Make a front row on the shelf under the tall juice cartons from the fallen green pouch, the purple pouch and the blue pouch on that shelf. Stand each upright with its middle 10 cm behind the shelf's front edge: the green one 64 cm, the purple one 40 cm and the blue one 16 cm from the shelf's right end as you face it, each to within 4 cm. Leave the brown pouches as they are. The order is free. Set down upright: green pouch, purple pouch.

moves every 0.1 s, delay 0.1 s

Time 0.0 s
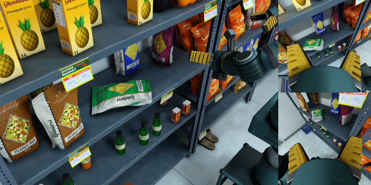C540 R635630521413548491493506600087e737562484 L557619430464541584591535522087e649558388

hold
R500502500 L500502500
R500507500e500507500 L500507500e500507500
R500515500e500516499 L500515500e501516500
R500522500e500522500 L500522500e500522500
R500525500e499522502 L500525500e498522499
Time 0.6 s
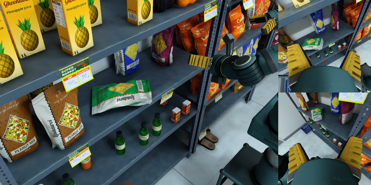C540 R635635521413548491493506600087e737565485 L557624430464541584591535522087e648561388

R500525500e498521503 L500525500e498521499
R500525500e498521502 L500525500e498521500
R500521500e500521501 L500521500e499520500
R500521500e500521500 L500521500e500521500
R500520500e500521499 L500520500e501521500
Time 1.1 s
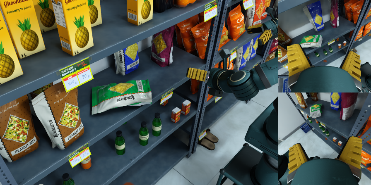C540 R635647521413548491493506600087e737576486 L557637430464541584591535522087e648572388

R500519500e500521499 L500520500e501521500
R500520500e500521500 L500520500e500521500
R500520500e500521500 L500520500e501521501
R500519500e501521499 L500518500e501521501
R500514500e503522496 L500514500e504521501
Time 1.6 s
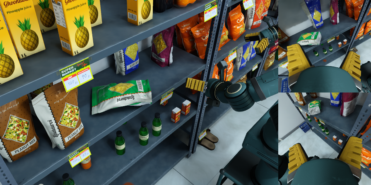C540 R635658521413548491493506600087e737588485 L557647430464541584591535522087e648584388

R500507500e502514497 L500508500e503513501
hold
hold
hold
hold
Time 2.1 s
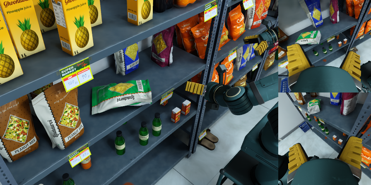C540 R635661521413548491493506600087e738593484 L557650430464541584591535522087e649589388

R500501500 L484505516504500497500
L468510532508500495500
L459514539509500494500
L460514538509500494500
L462512538510500494500
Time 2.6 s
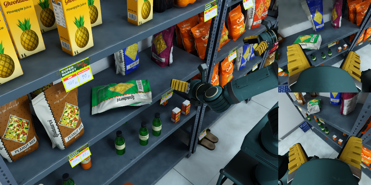C540 R635661521413548491493506600087e737593485 L544654443467535588593526525087e632589387

L462512538510500494500
L461513539510500494500
L461512540510499493500
L463511539509499494500
L463510540508500495500
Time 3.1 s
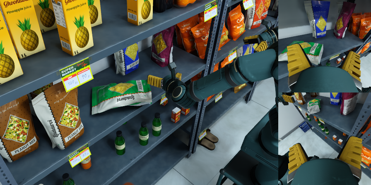C540 R635661521413548491494506600087e737593485 L524661463471523593596510528087e601596392

L463510541507501496500
L464508542507501497500
L466507543506501498500
L467506545504501498500
L469505547503501499500
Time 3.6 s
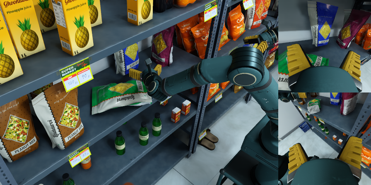C540 R635661521413548492494506600087e737593484 L505665485474514596597501526087e579608403

L470503547503502500500
L470502547502502501500
L470503548502502501500
L470503548502502500500
L472503544502502500500
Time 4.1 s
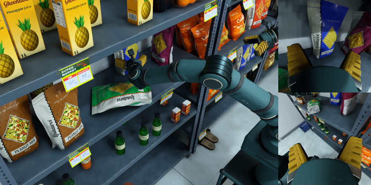C540 R635661521413548492494506600087e737593484 L488668510479510597598500521087e564625419

L482501527
L493500510
hold
hold
L495501513
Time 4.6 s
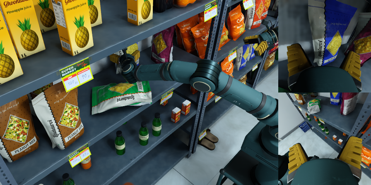C540 R635661521413548491494506600087e737593485 L482668520480509598598500520087e559636429

L491500525
L489500531
L488500530500499500500
L488500530
L490500529500500500468
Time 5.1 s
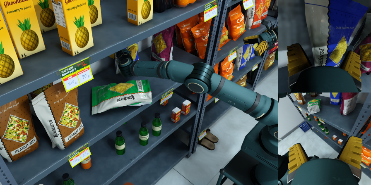C540 R635661521413548491494506600087e737593485 L477668532480509597598500520087e557646439

L501500520500503500500
L511500509501506501500
L509498501501505501500
hold
hold
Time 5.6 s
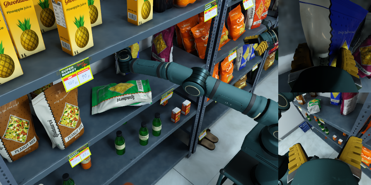C540 R635661521413548491494506600087e737593485 L478668539486508599599500514058e558657448

L500501500500500500490
L501500500500500500490
L500500500500500500490
L500500501500500500490
L500501500500500500490
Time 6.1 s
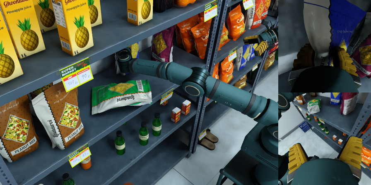C540 R635661521413548491493506600087e737593485 L478668540486508599599500514043e558657448

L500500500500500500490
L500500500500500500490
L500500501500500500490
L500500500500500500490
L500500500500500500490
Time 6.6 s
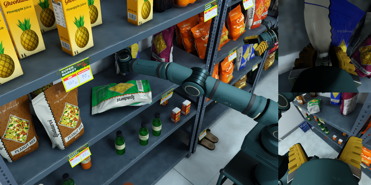C540 R635661521413548491493506600087e737593485 L478668540486508599599500514026e558657448

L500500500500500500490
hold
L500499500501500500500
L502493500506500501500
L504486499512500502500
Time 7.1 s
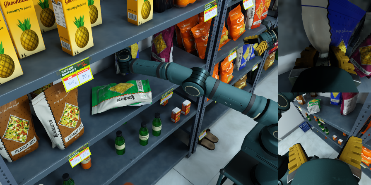C540 R635661521413548491493506600087e737593485 L479668540486507599599500514019e557657448

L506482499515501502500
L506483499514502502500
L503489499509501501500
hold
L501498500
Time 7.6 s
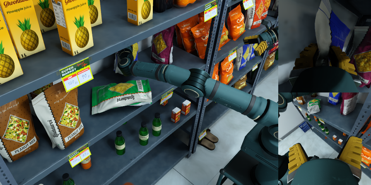C540 R635661521413548491493506600087e737593485 L481661539488487598599500513023e556656444

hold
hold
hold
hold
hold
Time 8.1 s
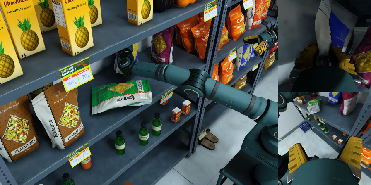C540 R635661521413548491493506600087e737593485 L481661539488487598599500512019e556656444

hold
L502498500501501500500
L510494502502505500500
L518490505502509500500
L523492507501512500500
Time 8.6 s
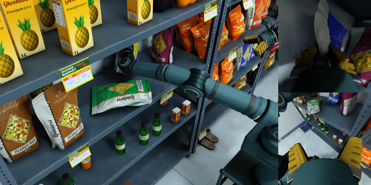C540 R635661521413548491493506600087e737593485 L483660540492485599600500508018e556656444

L524497507501512500500
L517506504501508500500
L508510500500504500500
L499510494500502500500
L493508491
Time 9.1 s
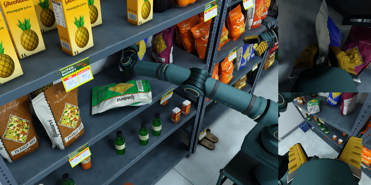C540 R635661521413548491493506600087e737593485 L492661542506485599600500494017e557656445

L491508489
L491510489499500500500
L491510490
L492510491499500500500
L496507495499500499500
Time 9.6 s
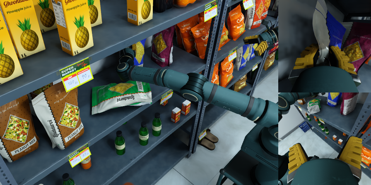C540 R635661521413548491493506600087e737593485 L487666536507485599600501493017e555661444

hold
L500500500
hold
hold
hold
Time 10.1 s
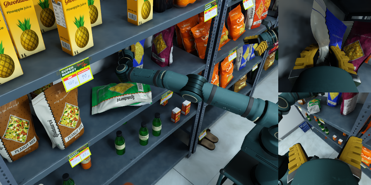C540 R635661521413548491493506600087e737593485 L486667535507486599600500493017e555662444

hold
hold
hold
hold
hold
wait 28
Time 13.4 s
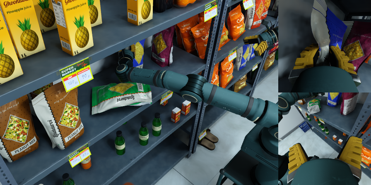C540 R635661521413548491493506600087e737593485 L486667535507486599600500493017e555662444

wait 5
L495501495500497500500
L490502490500495500500
L488502486500494500500
L489502488499494500540
L493500493499496501540
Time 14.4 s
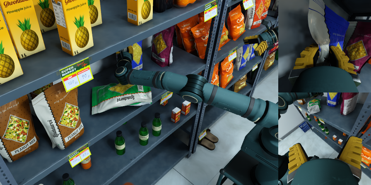C540 R635661521413548491493506600087e737593485 L482667531500486599600500500017e554660441

L497500497500498500540
L499500500500500500540
L500500500500500500540
L501500500500500500531
hold
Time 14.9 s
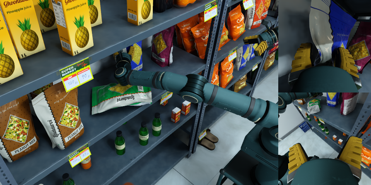C540 R635661521413548491493506600087e737593485 L481667530497486599600500503058e554658439

hold
hold
hold
L500499499499500500500
L501498488495500500500
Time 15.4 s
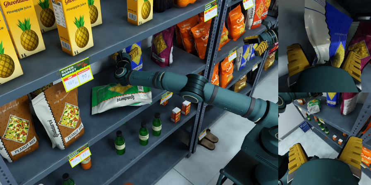C540 R635661521413548491493506600087e737593485 L481667530497486599600500503087e554658438

L503496475491499500500
L504494468490498500500
L504494468489498500500
L504495469488499499500
L504495472489499499500
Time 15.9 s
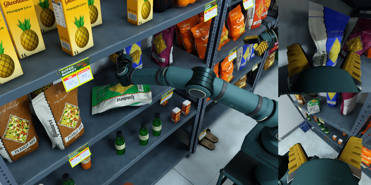C540 R635661521413548491493506600087e737593485 L483665516494502600600500506087e556643428

L502497481
L501500493497500500500
hold
hold
L500499500
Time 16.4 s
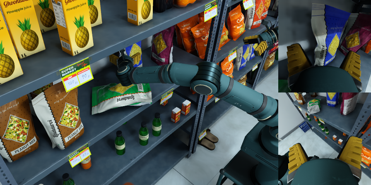C540 R635661521413548491493506600087e737593485 L484664510494511599600500506087e558635423

L499500496499500498500
L497503486494498492500
L495504475490496487500
L495503470488495485500
L494504470488496485500
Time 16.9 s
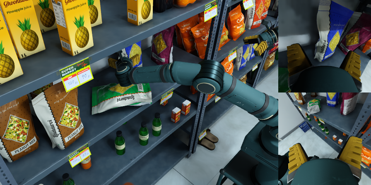C540 R635661521413548491493506600087e737593485 L482665502492521597599488511087e560632422

L494505472488496485500
L495505472488496485500
L495504472488496485500
L495505472488495485500
L495508474489494485500
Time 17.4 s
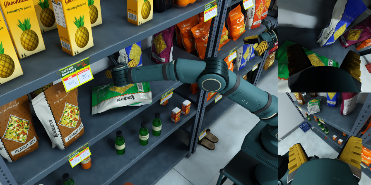C540 R635661521413548491493506600087e737593485 L480668487494544590591465523087e562628420

L495509476490493485500
L496510478492492485500
L496511481493490485500
L496512483493489485500
L497513485494489485500
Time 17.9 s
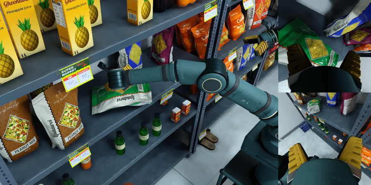C540 R635661521413548491493506600087e737593485 L477673475495559581573447543087e561629420

L498514485495488486500
L497514484495487486500
L497513485494488486500
L497513486494488486500
L497514485494488486500
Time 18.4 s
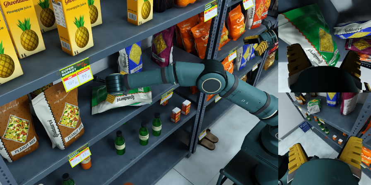C540 R635661521413548491493506600087e737593485 L476680467495568573545436562087e560630420

L497514484495488485500
L497514485495488486500
L497515485494488486500
L497513485495488486500
L498511487496489488500
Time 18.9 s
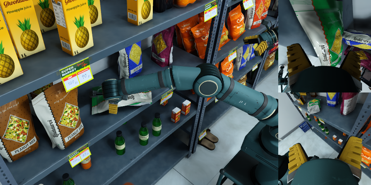C540 R635661521413548491493506600087e737593485 L474687459499576565512435575087e558635421

L498507492497494493500
hold
L500500500
hold
L501503504
L501509512
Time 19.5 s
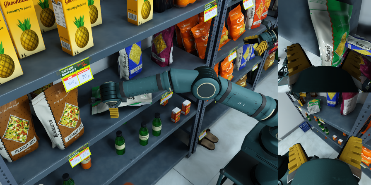C540 R635661521413548491493506600087e737593485 L474690456501578563501437578087e557638421

L502515519
L502517521
L502515519e500506513
L501513516
L501511512500500500479
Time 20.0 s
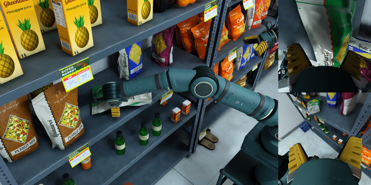C540 R635661521413548491493506600087e737593485 L475696465501578563501437578087e556640425

L500506509
L500503507500500500461
L500502507
L500505507500500500460
L500507507501500500460
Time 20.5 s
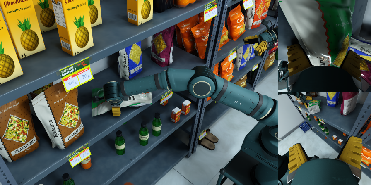C540 R635661521413548491493506600087e737593484 L475700469501578562501438578080e556642428

L500507505500500500490
L500507505500500500490
L500507505499500500490
L500506503499500500490
L500507500499500499490
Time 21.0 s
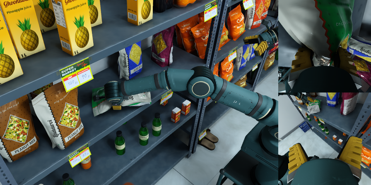C540 R636661521413548491493506600087e737593484 L475701473500577563501437577051e556643430

L500507500500500499490
L500505502500500500490
L500506500499500500490
L500506500500500500490
L499506500500500500490
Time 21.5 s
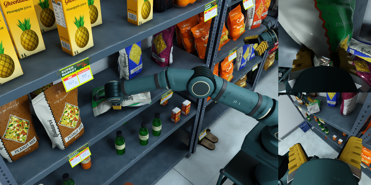C540 R636661521413548491493506600087e737593484 L475701473500578563501437578046e556644430

L499505501500500499490
L500505501499500500490
L500505500499500500490
L500504500499500500490
L500504500499500500490
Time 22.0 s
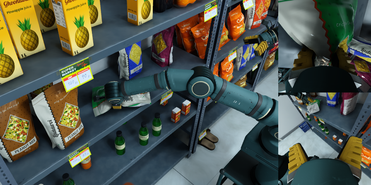C540 R635661521413548491493506600087e737594484 L475702473500578563501437578036e556644430

L500504500500500500490
L500504500500500499490
L500504500499500499490
L500504500499500500490
L500504500499500500490
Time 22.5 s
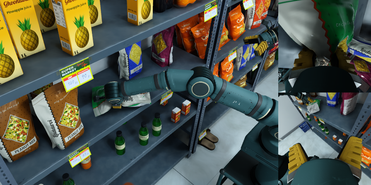C540 R635661521413548491493506600087e737594484 L475702473501577564501436577031e556644430

L500504500499500500490
L500504500499500500490
L500504500499500500490
L500504499499500499490
L500504499499500499490
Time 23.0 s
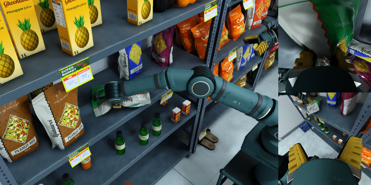C540 R636661521413548491493506600087e737593484 L475702473500577563501437577023e556643430

hold
hold
L499498500503502503500
L499491499509504507500
L499485498512506510505
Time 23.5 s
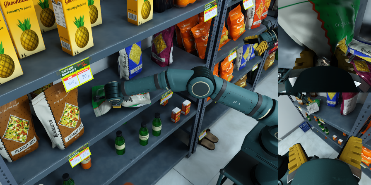C540 R635661521413548491493506600087e737594484 L475701473500576565503435576020e556643429

L500480498514507511500
L500478498515507511500
L499478498515506511500
L499478498515506511500
L499478498515506512500
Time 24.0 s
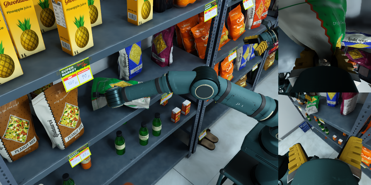C540 R635661521413548491493506600087e737594484 L474692472495558581524422557019e556638421

L499480497514505513500
L499482497513504514500
L500483498512502514500
L500483498512501515500
L499484497511501516500
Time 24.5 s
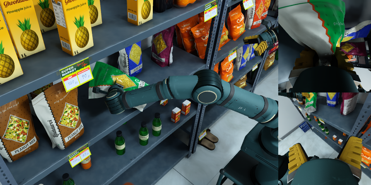C540 R635661521413548491493506600087e737594484 L474682471491535593548420535019e557636413

L499484497511500516500
L499484497511500516500
L499484497511501516500
L499485497511501516500
L499486497511500516500
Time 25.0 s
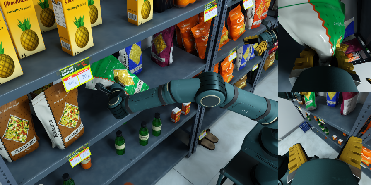C540 R635661521413548491493506600087e737593484 L474674470485513598571433520019e558635407

L500487497509499516500
L499489496507498517500e500500497
L499491496506497517500
L499494497504496517500
L499495496503494518500
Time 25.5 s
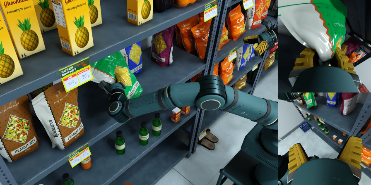C540 R635661521413548491493506600087e737593485 L473668468481494598588455514019e557635405

L499494496502494518500
L499494496502494518500
L499495496503495518500
L499499496503495517500
L499504496502495514500
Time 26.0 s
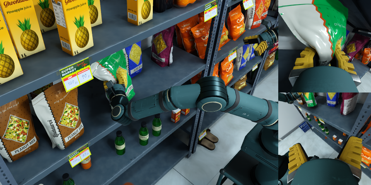C540 R635661521413548491493506600087e737593485 L472666466475483595596486523019e557635402

L499511498501497509500
L500516500501499504500
L500514500
hold
L501500500
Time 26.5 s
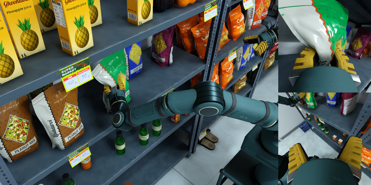C540 R635661521413548491493506600087e737593485 L472671465474477594596500527019e555639402

hold
hold
hold
hold
L500499500
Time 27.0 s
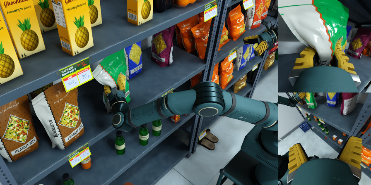C540 R635661521413548491493506600087e737593485 L472672465474478594596500527019e555640402

hold
hold
L500500500500500501540
L500500500500500501540
L500499500500500500540
L500499500500500500540
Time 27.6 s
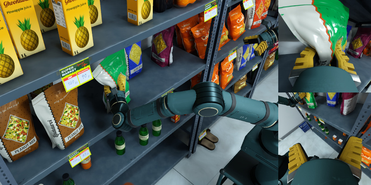C540 R635661521413548491493506600087e737593485 L472672465474478594596500527019e555640402

L501499500501500500540
L500500500501500500540
L500500500500500500533
hold
hold
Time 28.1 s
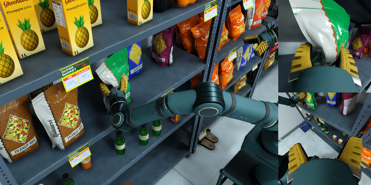C540 R635661521413548491493506600087e737593485 L472671465474477594596500527059e555640402

hold
hold
hold
L501500494499500499500
L503498482497500499500
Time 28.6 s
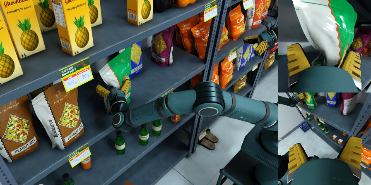C540 R635661521413548491493506600087e737593485 L472672465474478594596500527087e555640402

L505496472495500499500
L506496469495500499500
L507496470495500498500
L506497470495500498500
L505497475496500499500
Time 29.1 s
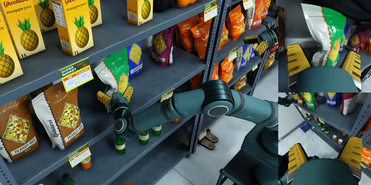C540 R635661521413548491493506600087e737593485 L475670450473486595596500527087e559633396

L502498487
L500499497499500500500
hold
hold
L519499511500503500500
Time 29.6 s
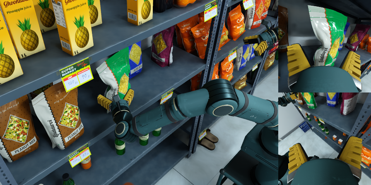C540 R635661521413548491493506600087e737593485 L476669445473490596596500527087e561631393

L538498522500505500500
L547496527500505500500
L547497527500505500500
L545498528500505500500
L543498530500506500500
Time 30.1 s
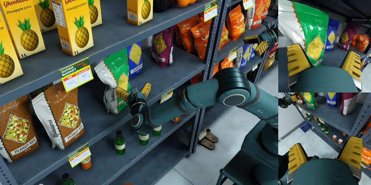C540 R635661521413548491493506600087e737593485 L495668456480489597598500520087e568621394

L542498535500506500500
L537499539500505500500
L530501543500504500500
L525501546500504500500
L520502547500504500500
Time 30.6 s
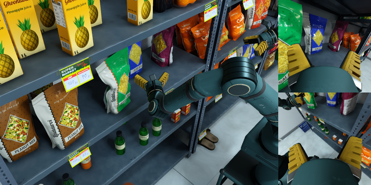C540 R635661521413548491493506600087e737593485 L515668477488489599599500512087e573614398

L518502549501504500500
L517503549501503500500
L516502550501503500500
L516502550500503500500e494508526
L516503550500503500500e494508528
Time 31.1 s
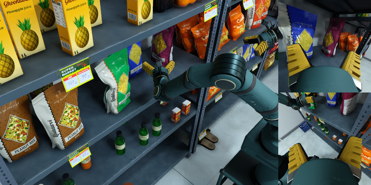C540 R635661521413548491494506600087e737593485 L524669503495487599600500505087e569617408

L517502549501502500500
L516502549501502500500
L516503550500503500500
L516502547500503500500
L510501528
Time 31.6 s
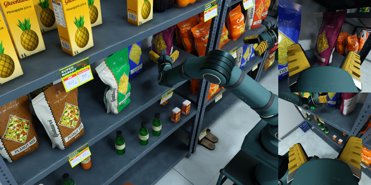C540 R635661521413548491494506600087e737593485 L532670530500487599600500500087e566623423

hold
hold
hold
hold
L500500500
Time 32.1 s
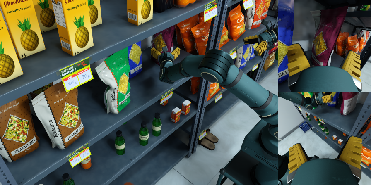C540 R635661521413548491494506600087e737593485 L534670535501486599600500499087e565625428

L501500509
L502501525
L503501536
L504501539
L504500539
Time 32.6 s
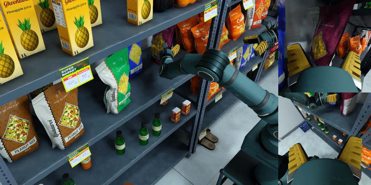C540 R635661521413548491494506600087e737593485 L535671545501486599600500499087e565628433

L504500540
L502500530500500500468
L499500516
L496500503
hold
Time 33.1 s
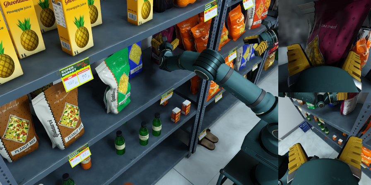C540 R635661521413548491494506600087e737593485 L536671560501486599600500499084e565635445

hold
L500500501500500500490
L500500500500500500490
L500500500500500500490
L500500500500500500490
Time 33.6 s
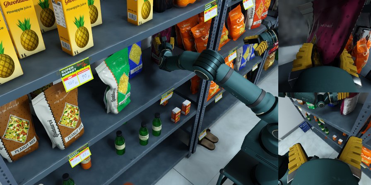C540 R635661521413548491493506600087e737593485 L535671560501486599600500499047e565635445

L500500500500500500490
L500500500500500500490
L500500500500500500490
L500500500501500500490
L500499500501500500490
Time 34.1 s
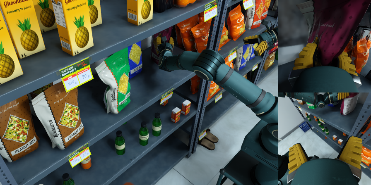C540 R635661521413548491493506600087e737593485 L535671560501486599600500499033e565635445

L500500500500500500490
L500499500500500500490
L500500500500500500490
L500499500501500500490
L500493500506500500500
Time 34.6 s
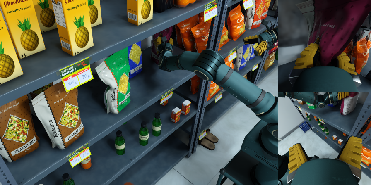C540 R635661521413548491493506600087e737593485 L535671560501486599600500499021e565635445

L500486500511500500500
L500482500514500500500
L500482500514500500500
L500488500510500500500
hold
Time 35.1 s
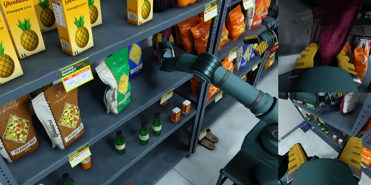C540 R635661521413548491493506600087e737593485 L535664560501467594600500499019e563639445

hold
hold
hold
hold
hold
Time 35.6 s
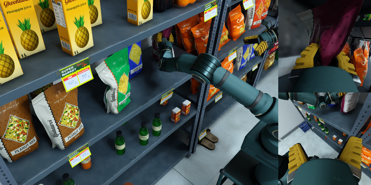C540 R635661521413548491493506600087e737593485 L535664560501466594600500499019e563640446

hold
hold
L505498480501497500500
L509498460501494500500
L511498450501493500500
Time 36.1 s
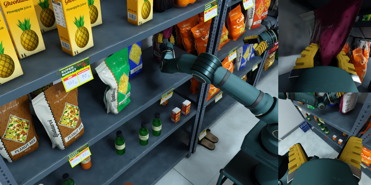C540 R635661522413548491493506600087e737593485 L536664555498465594600500502019e563638443

L510499450500493501500
L505500452500491501500
L498500452501489500500
L489499456501485500500
L481499462501482501500
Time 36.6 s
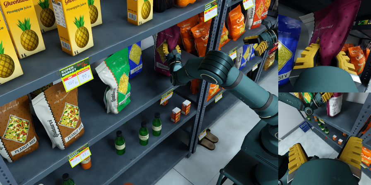C540 R635661521413548491493506600087e737593485 L539664529482466592598500519018e565625425

L475499467501480501500
L473500469501480500500
L473499469500481500500
L475500471500482500500
L479506476500484500500
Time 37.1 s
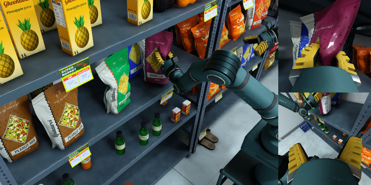C540 R635661521413548491493506600087e737593485 L526664511451466580586500552018e568620418

L484513482501488501500
L494516488501493501500
L502514492
L504508496500500500500
hold
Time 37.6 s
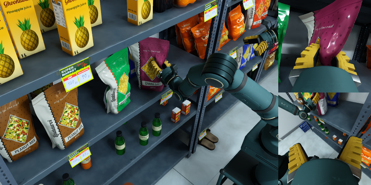C540 R635661521413548491493506600087e737593485 L521670503440465572577500564018e566622417

hold
hold
hold
hold
hold
hold
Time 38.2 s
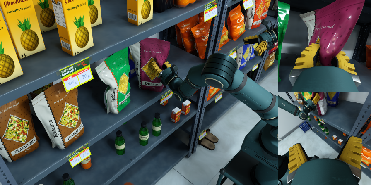C540 R635661521413548491493506600087e737593485 L521671503440465572577500564018e565622417

hold
L500500500500500500540
L500501500500500500540
L500500500500500500540
L500500500500500500540
L500500500500500500540
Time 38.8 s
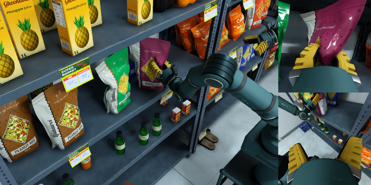C540 R635661521413548491493506600087e737593485 L521671503440465572577500564032e565622417

L500500500500500500540
L499500500500500500528
hold
hold
R486501501500500502500
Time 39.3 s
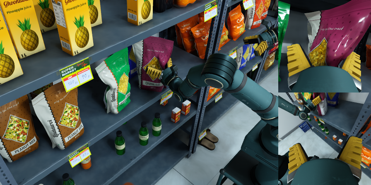C540 R635661521413548491493506600087e737593485 L521671503440465572577500564087e565622417

R464503502500500506500
R448505503501500509500
R443505503501500510500
R445504503501500510500
R446503503501500510500
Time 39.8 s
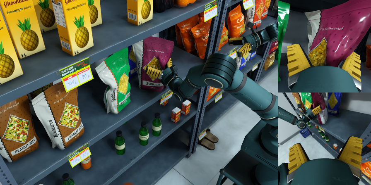C540 R614663522408537491492504600087e721591498 L521671503440465572577500564087e565622417

R444504503501500510500 L500500500
R445504503501501510500
R444504503501501511500 L509498491497501498500
R445503503501500511500 L521496478492503495500
R446503505500500510500 L528493467489505492500
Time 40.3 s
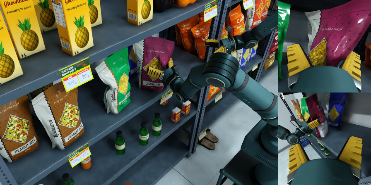C540 R584665524402521492492502600087e694595512 L524671501440469574578500563087e567621416

R446503507500500510500 L529492463488507491500
R446504510500501510500 L519492463488510492500
R446505514500501509500 L504492465488513494500
R447505517500500508500 L494493466489516495500
R448505521500500508500 L489493466489517495500
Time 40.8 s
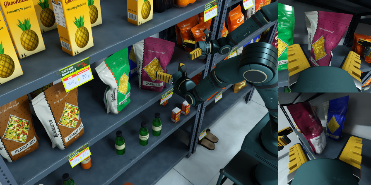C540 R556668528400504492492500600087e668607519 L533666482452493587588501548087e585603400

R449504523500501509500 L488493466489517495500
R450504524499501508500 L488493466489516495500
R450505524499501508500 L492495474491512496500
R451505524499500508500 L497498489
R463504518500500506500 L500500499499502500500
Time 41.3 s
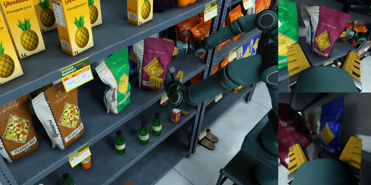C540 R529670540401490492492500600087e648627524 L528663466476512596597500524087e594599392

R484501510500501503500
hold
hold
hold
R499501501
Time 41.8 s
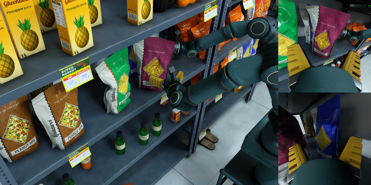C540 R522671543401486493493500600087e641637525 L528663467476512596597500524087e594599392

hold
hold
hold
hold
hold
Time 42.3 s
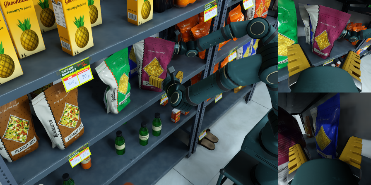C540 R522671544401486493493500600087e641637525 L528663467477512596597500524087e594599392

hold
hold
hold
hold
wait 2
R497500500
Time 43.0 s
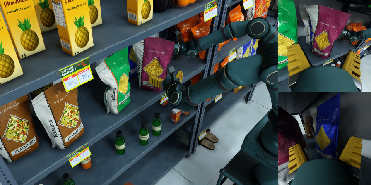C540 R522671544401486493493500600087e641637525 L528663467477512596597500524087e594599392

R484500500500501500500
R470501500500502500500
R462501500500502500500
R461501501500503500500
R466500502500503500500
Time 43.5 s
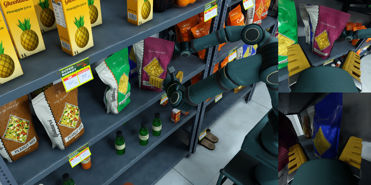C540 R511671544401486495495500600087e634645522 L528663467476512596597500524087e594599392

R470500501500502500500
R475500499500502500468
R486501494
R495499492
hold
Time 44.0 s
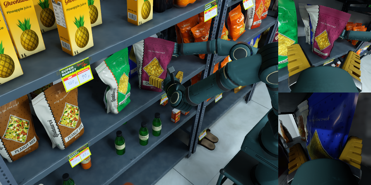C540 R497671543401487498498500600087e623664514 L528663467476512596597500524087e594599392

hold
hold
R500501499500500500490
R500500499500500500490
R499500500500500500490
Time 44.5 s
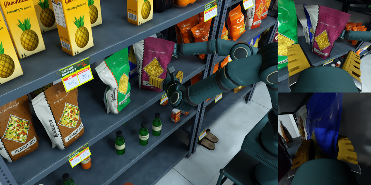C540 R497671542401486498499500600051e623663514 L528663467477512596597500524087e594599392

R499501500500500500490
R500501500500500500490
R500500500500500500490
R500500500500500500490
R500500500500500500490
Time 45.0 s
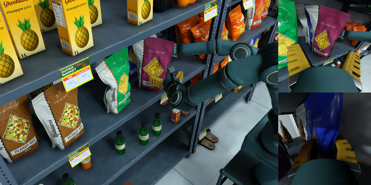C540 R497671542401486499499500600038e623663514 L528663467477512596597500524087e594599392

R500500500500500500490
R500500500500500500490
R500500500500500500490
R500499500500500500490
R501497500500500503500
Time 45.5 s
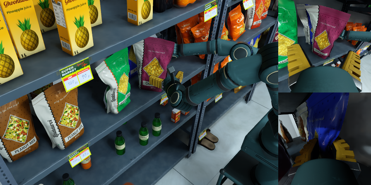C540 R497671542401486499499500600023e623663514 L528663467477512596597500524087e594599392

R504491500500500509492
R507486500499500514500
R509481500500500517500
R508482500500500515500
R504490500500500508500
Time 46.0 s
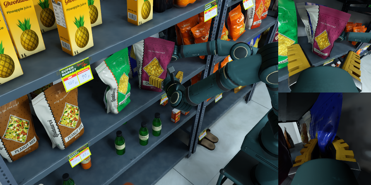C540 R499666542405469499499500600019e624664515 L528663467477512596597500524087e594599392

R501495500500500503506
hold
hold
hold
R500499500499500501500
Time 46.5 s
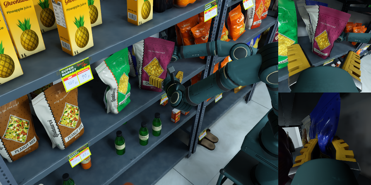C540 R500664542407463499499500600018e624665516 L528663467477512596597500524087e594599392

hold
hold
hold
hold
hold
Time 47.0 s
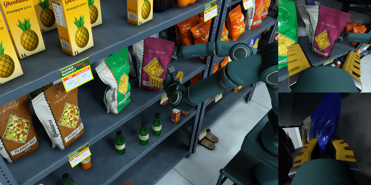C540 R500664542407463499499500600019e624665515 L528663467477512596597500524087e594599392

hold
hold
R511498502500503501500e509478506
R522498504500507501500
R529496506500510501500
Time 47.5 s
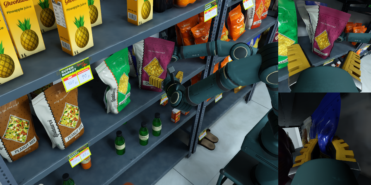C540 R501664542407463500500500600019e625662516 L528663467477512596597500524087e594599392

R532497505500511500500
R538497506500513500500
R545497507500514500500
R547497508500514501500
R546497509500513501500
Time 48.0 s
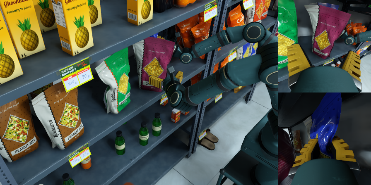C540 R521663546409463520522500598019e638640524 L528663467477512596597500524087e594599392

R545498508500512501500e528480514
R546498508500511501500e535490526
R547499509500509501500e540499533
R546499509500508501500e541503533
R545499508500508501500e539506530
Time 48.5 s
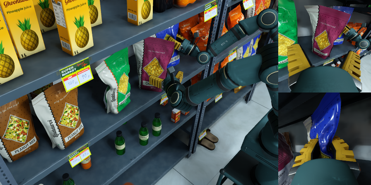C540 R545663550416463539542500591019e655631534 L528663467477512596597500524087e594599392

R536502506501507501500e529508522
R521511504
R511515501500501501500
R509514498 L499500499
R512511497
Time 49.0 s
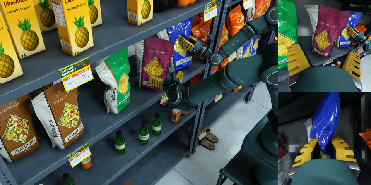C540 R561667553420463547550500586019e667634544 L528663467477512596597500524087e595599392

R513510496500500501500
R510507497
R505504498 L500500500
hold
hold
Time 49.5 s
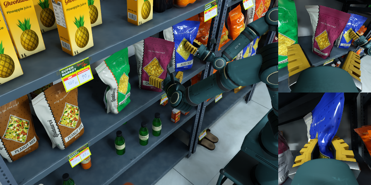C540 R567671552420463547551501586019e669635545 L528663466477512596597500524087e595599392

hold
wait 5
R500501500500500500540
R500501500500500500540
R500500500500500500540
R499500500500500500540
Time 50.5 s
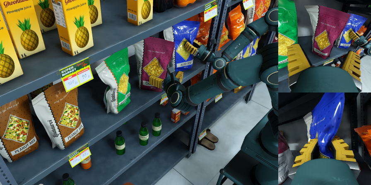C540 R567671552420463547551501586019e669636545 L528663466477512596597500524087e595599392

R499500500500500500540
R500500500500500500533
hold
hold
hold
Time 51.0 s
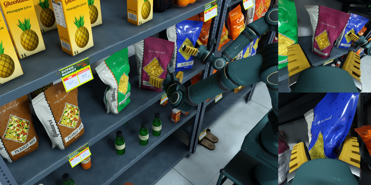C540 R567671552420463547551501586081e669636545 L528663466477512596597500524087e595599392

hold
R507499496500498499500
R523495488499495497500
R536492481498492496500
R540490476498489495500
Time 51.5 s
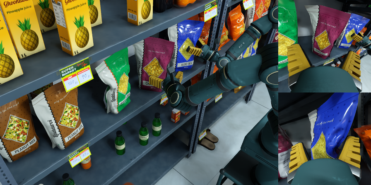C540 R573670548417465544546500589082e672633545 L528663467477512596597500524087e595599392

R533490475498487494500 L500500500
R522490476498485493500
R512491476498483492503
R508491476498482491500
R506492477499483491505
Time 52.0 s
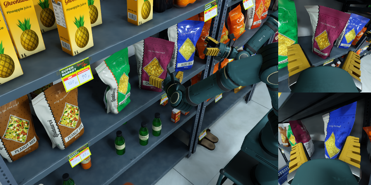C540 R586665535405478521521499598082e690617540 L528663466477512596597500524087e595599392

R506492477499483491500
R504493482499486493500
R502496490499492496500
R500499498
hold
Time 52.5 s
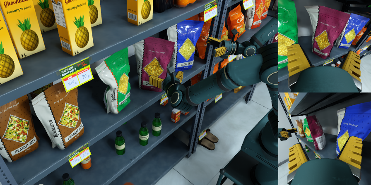C540 R588662527401490499499500600087e699610533 L528663466477512596597500524087e595599392

hold
L500500500
hold
hold
hold
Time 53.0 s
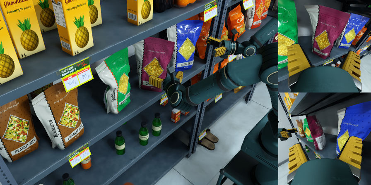C540 R588662527401489499499500600087e699610533 L528663467477512596597500524087e595599392

hold
hold
hold
hold
hold
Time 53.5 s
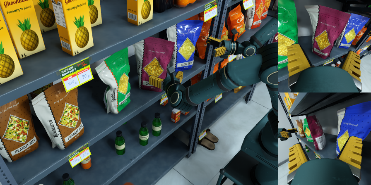C540 R588662527401489499499500600087e699610533 L528663467477512596597500524087e595599392

hold
hold
hold
hold
hold
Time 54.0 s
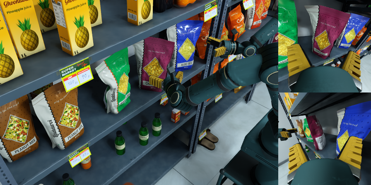C540 R588662527401489499499500600087e699610533 L528663467477512596597500524087e595599392

hold
hold
hold
hold
hold
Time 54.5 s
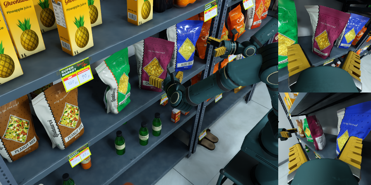C540 R588662527401489499499500600087e699610533 L528663467477512596597500524087e595599392

done
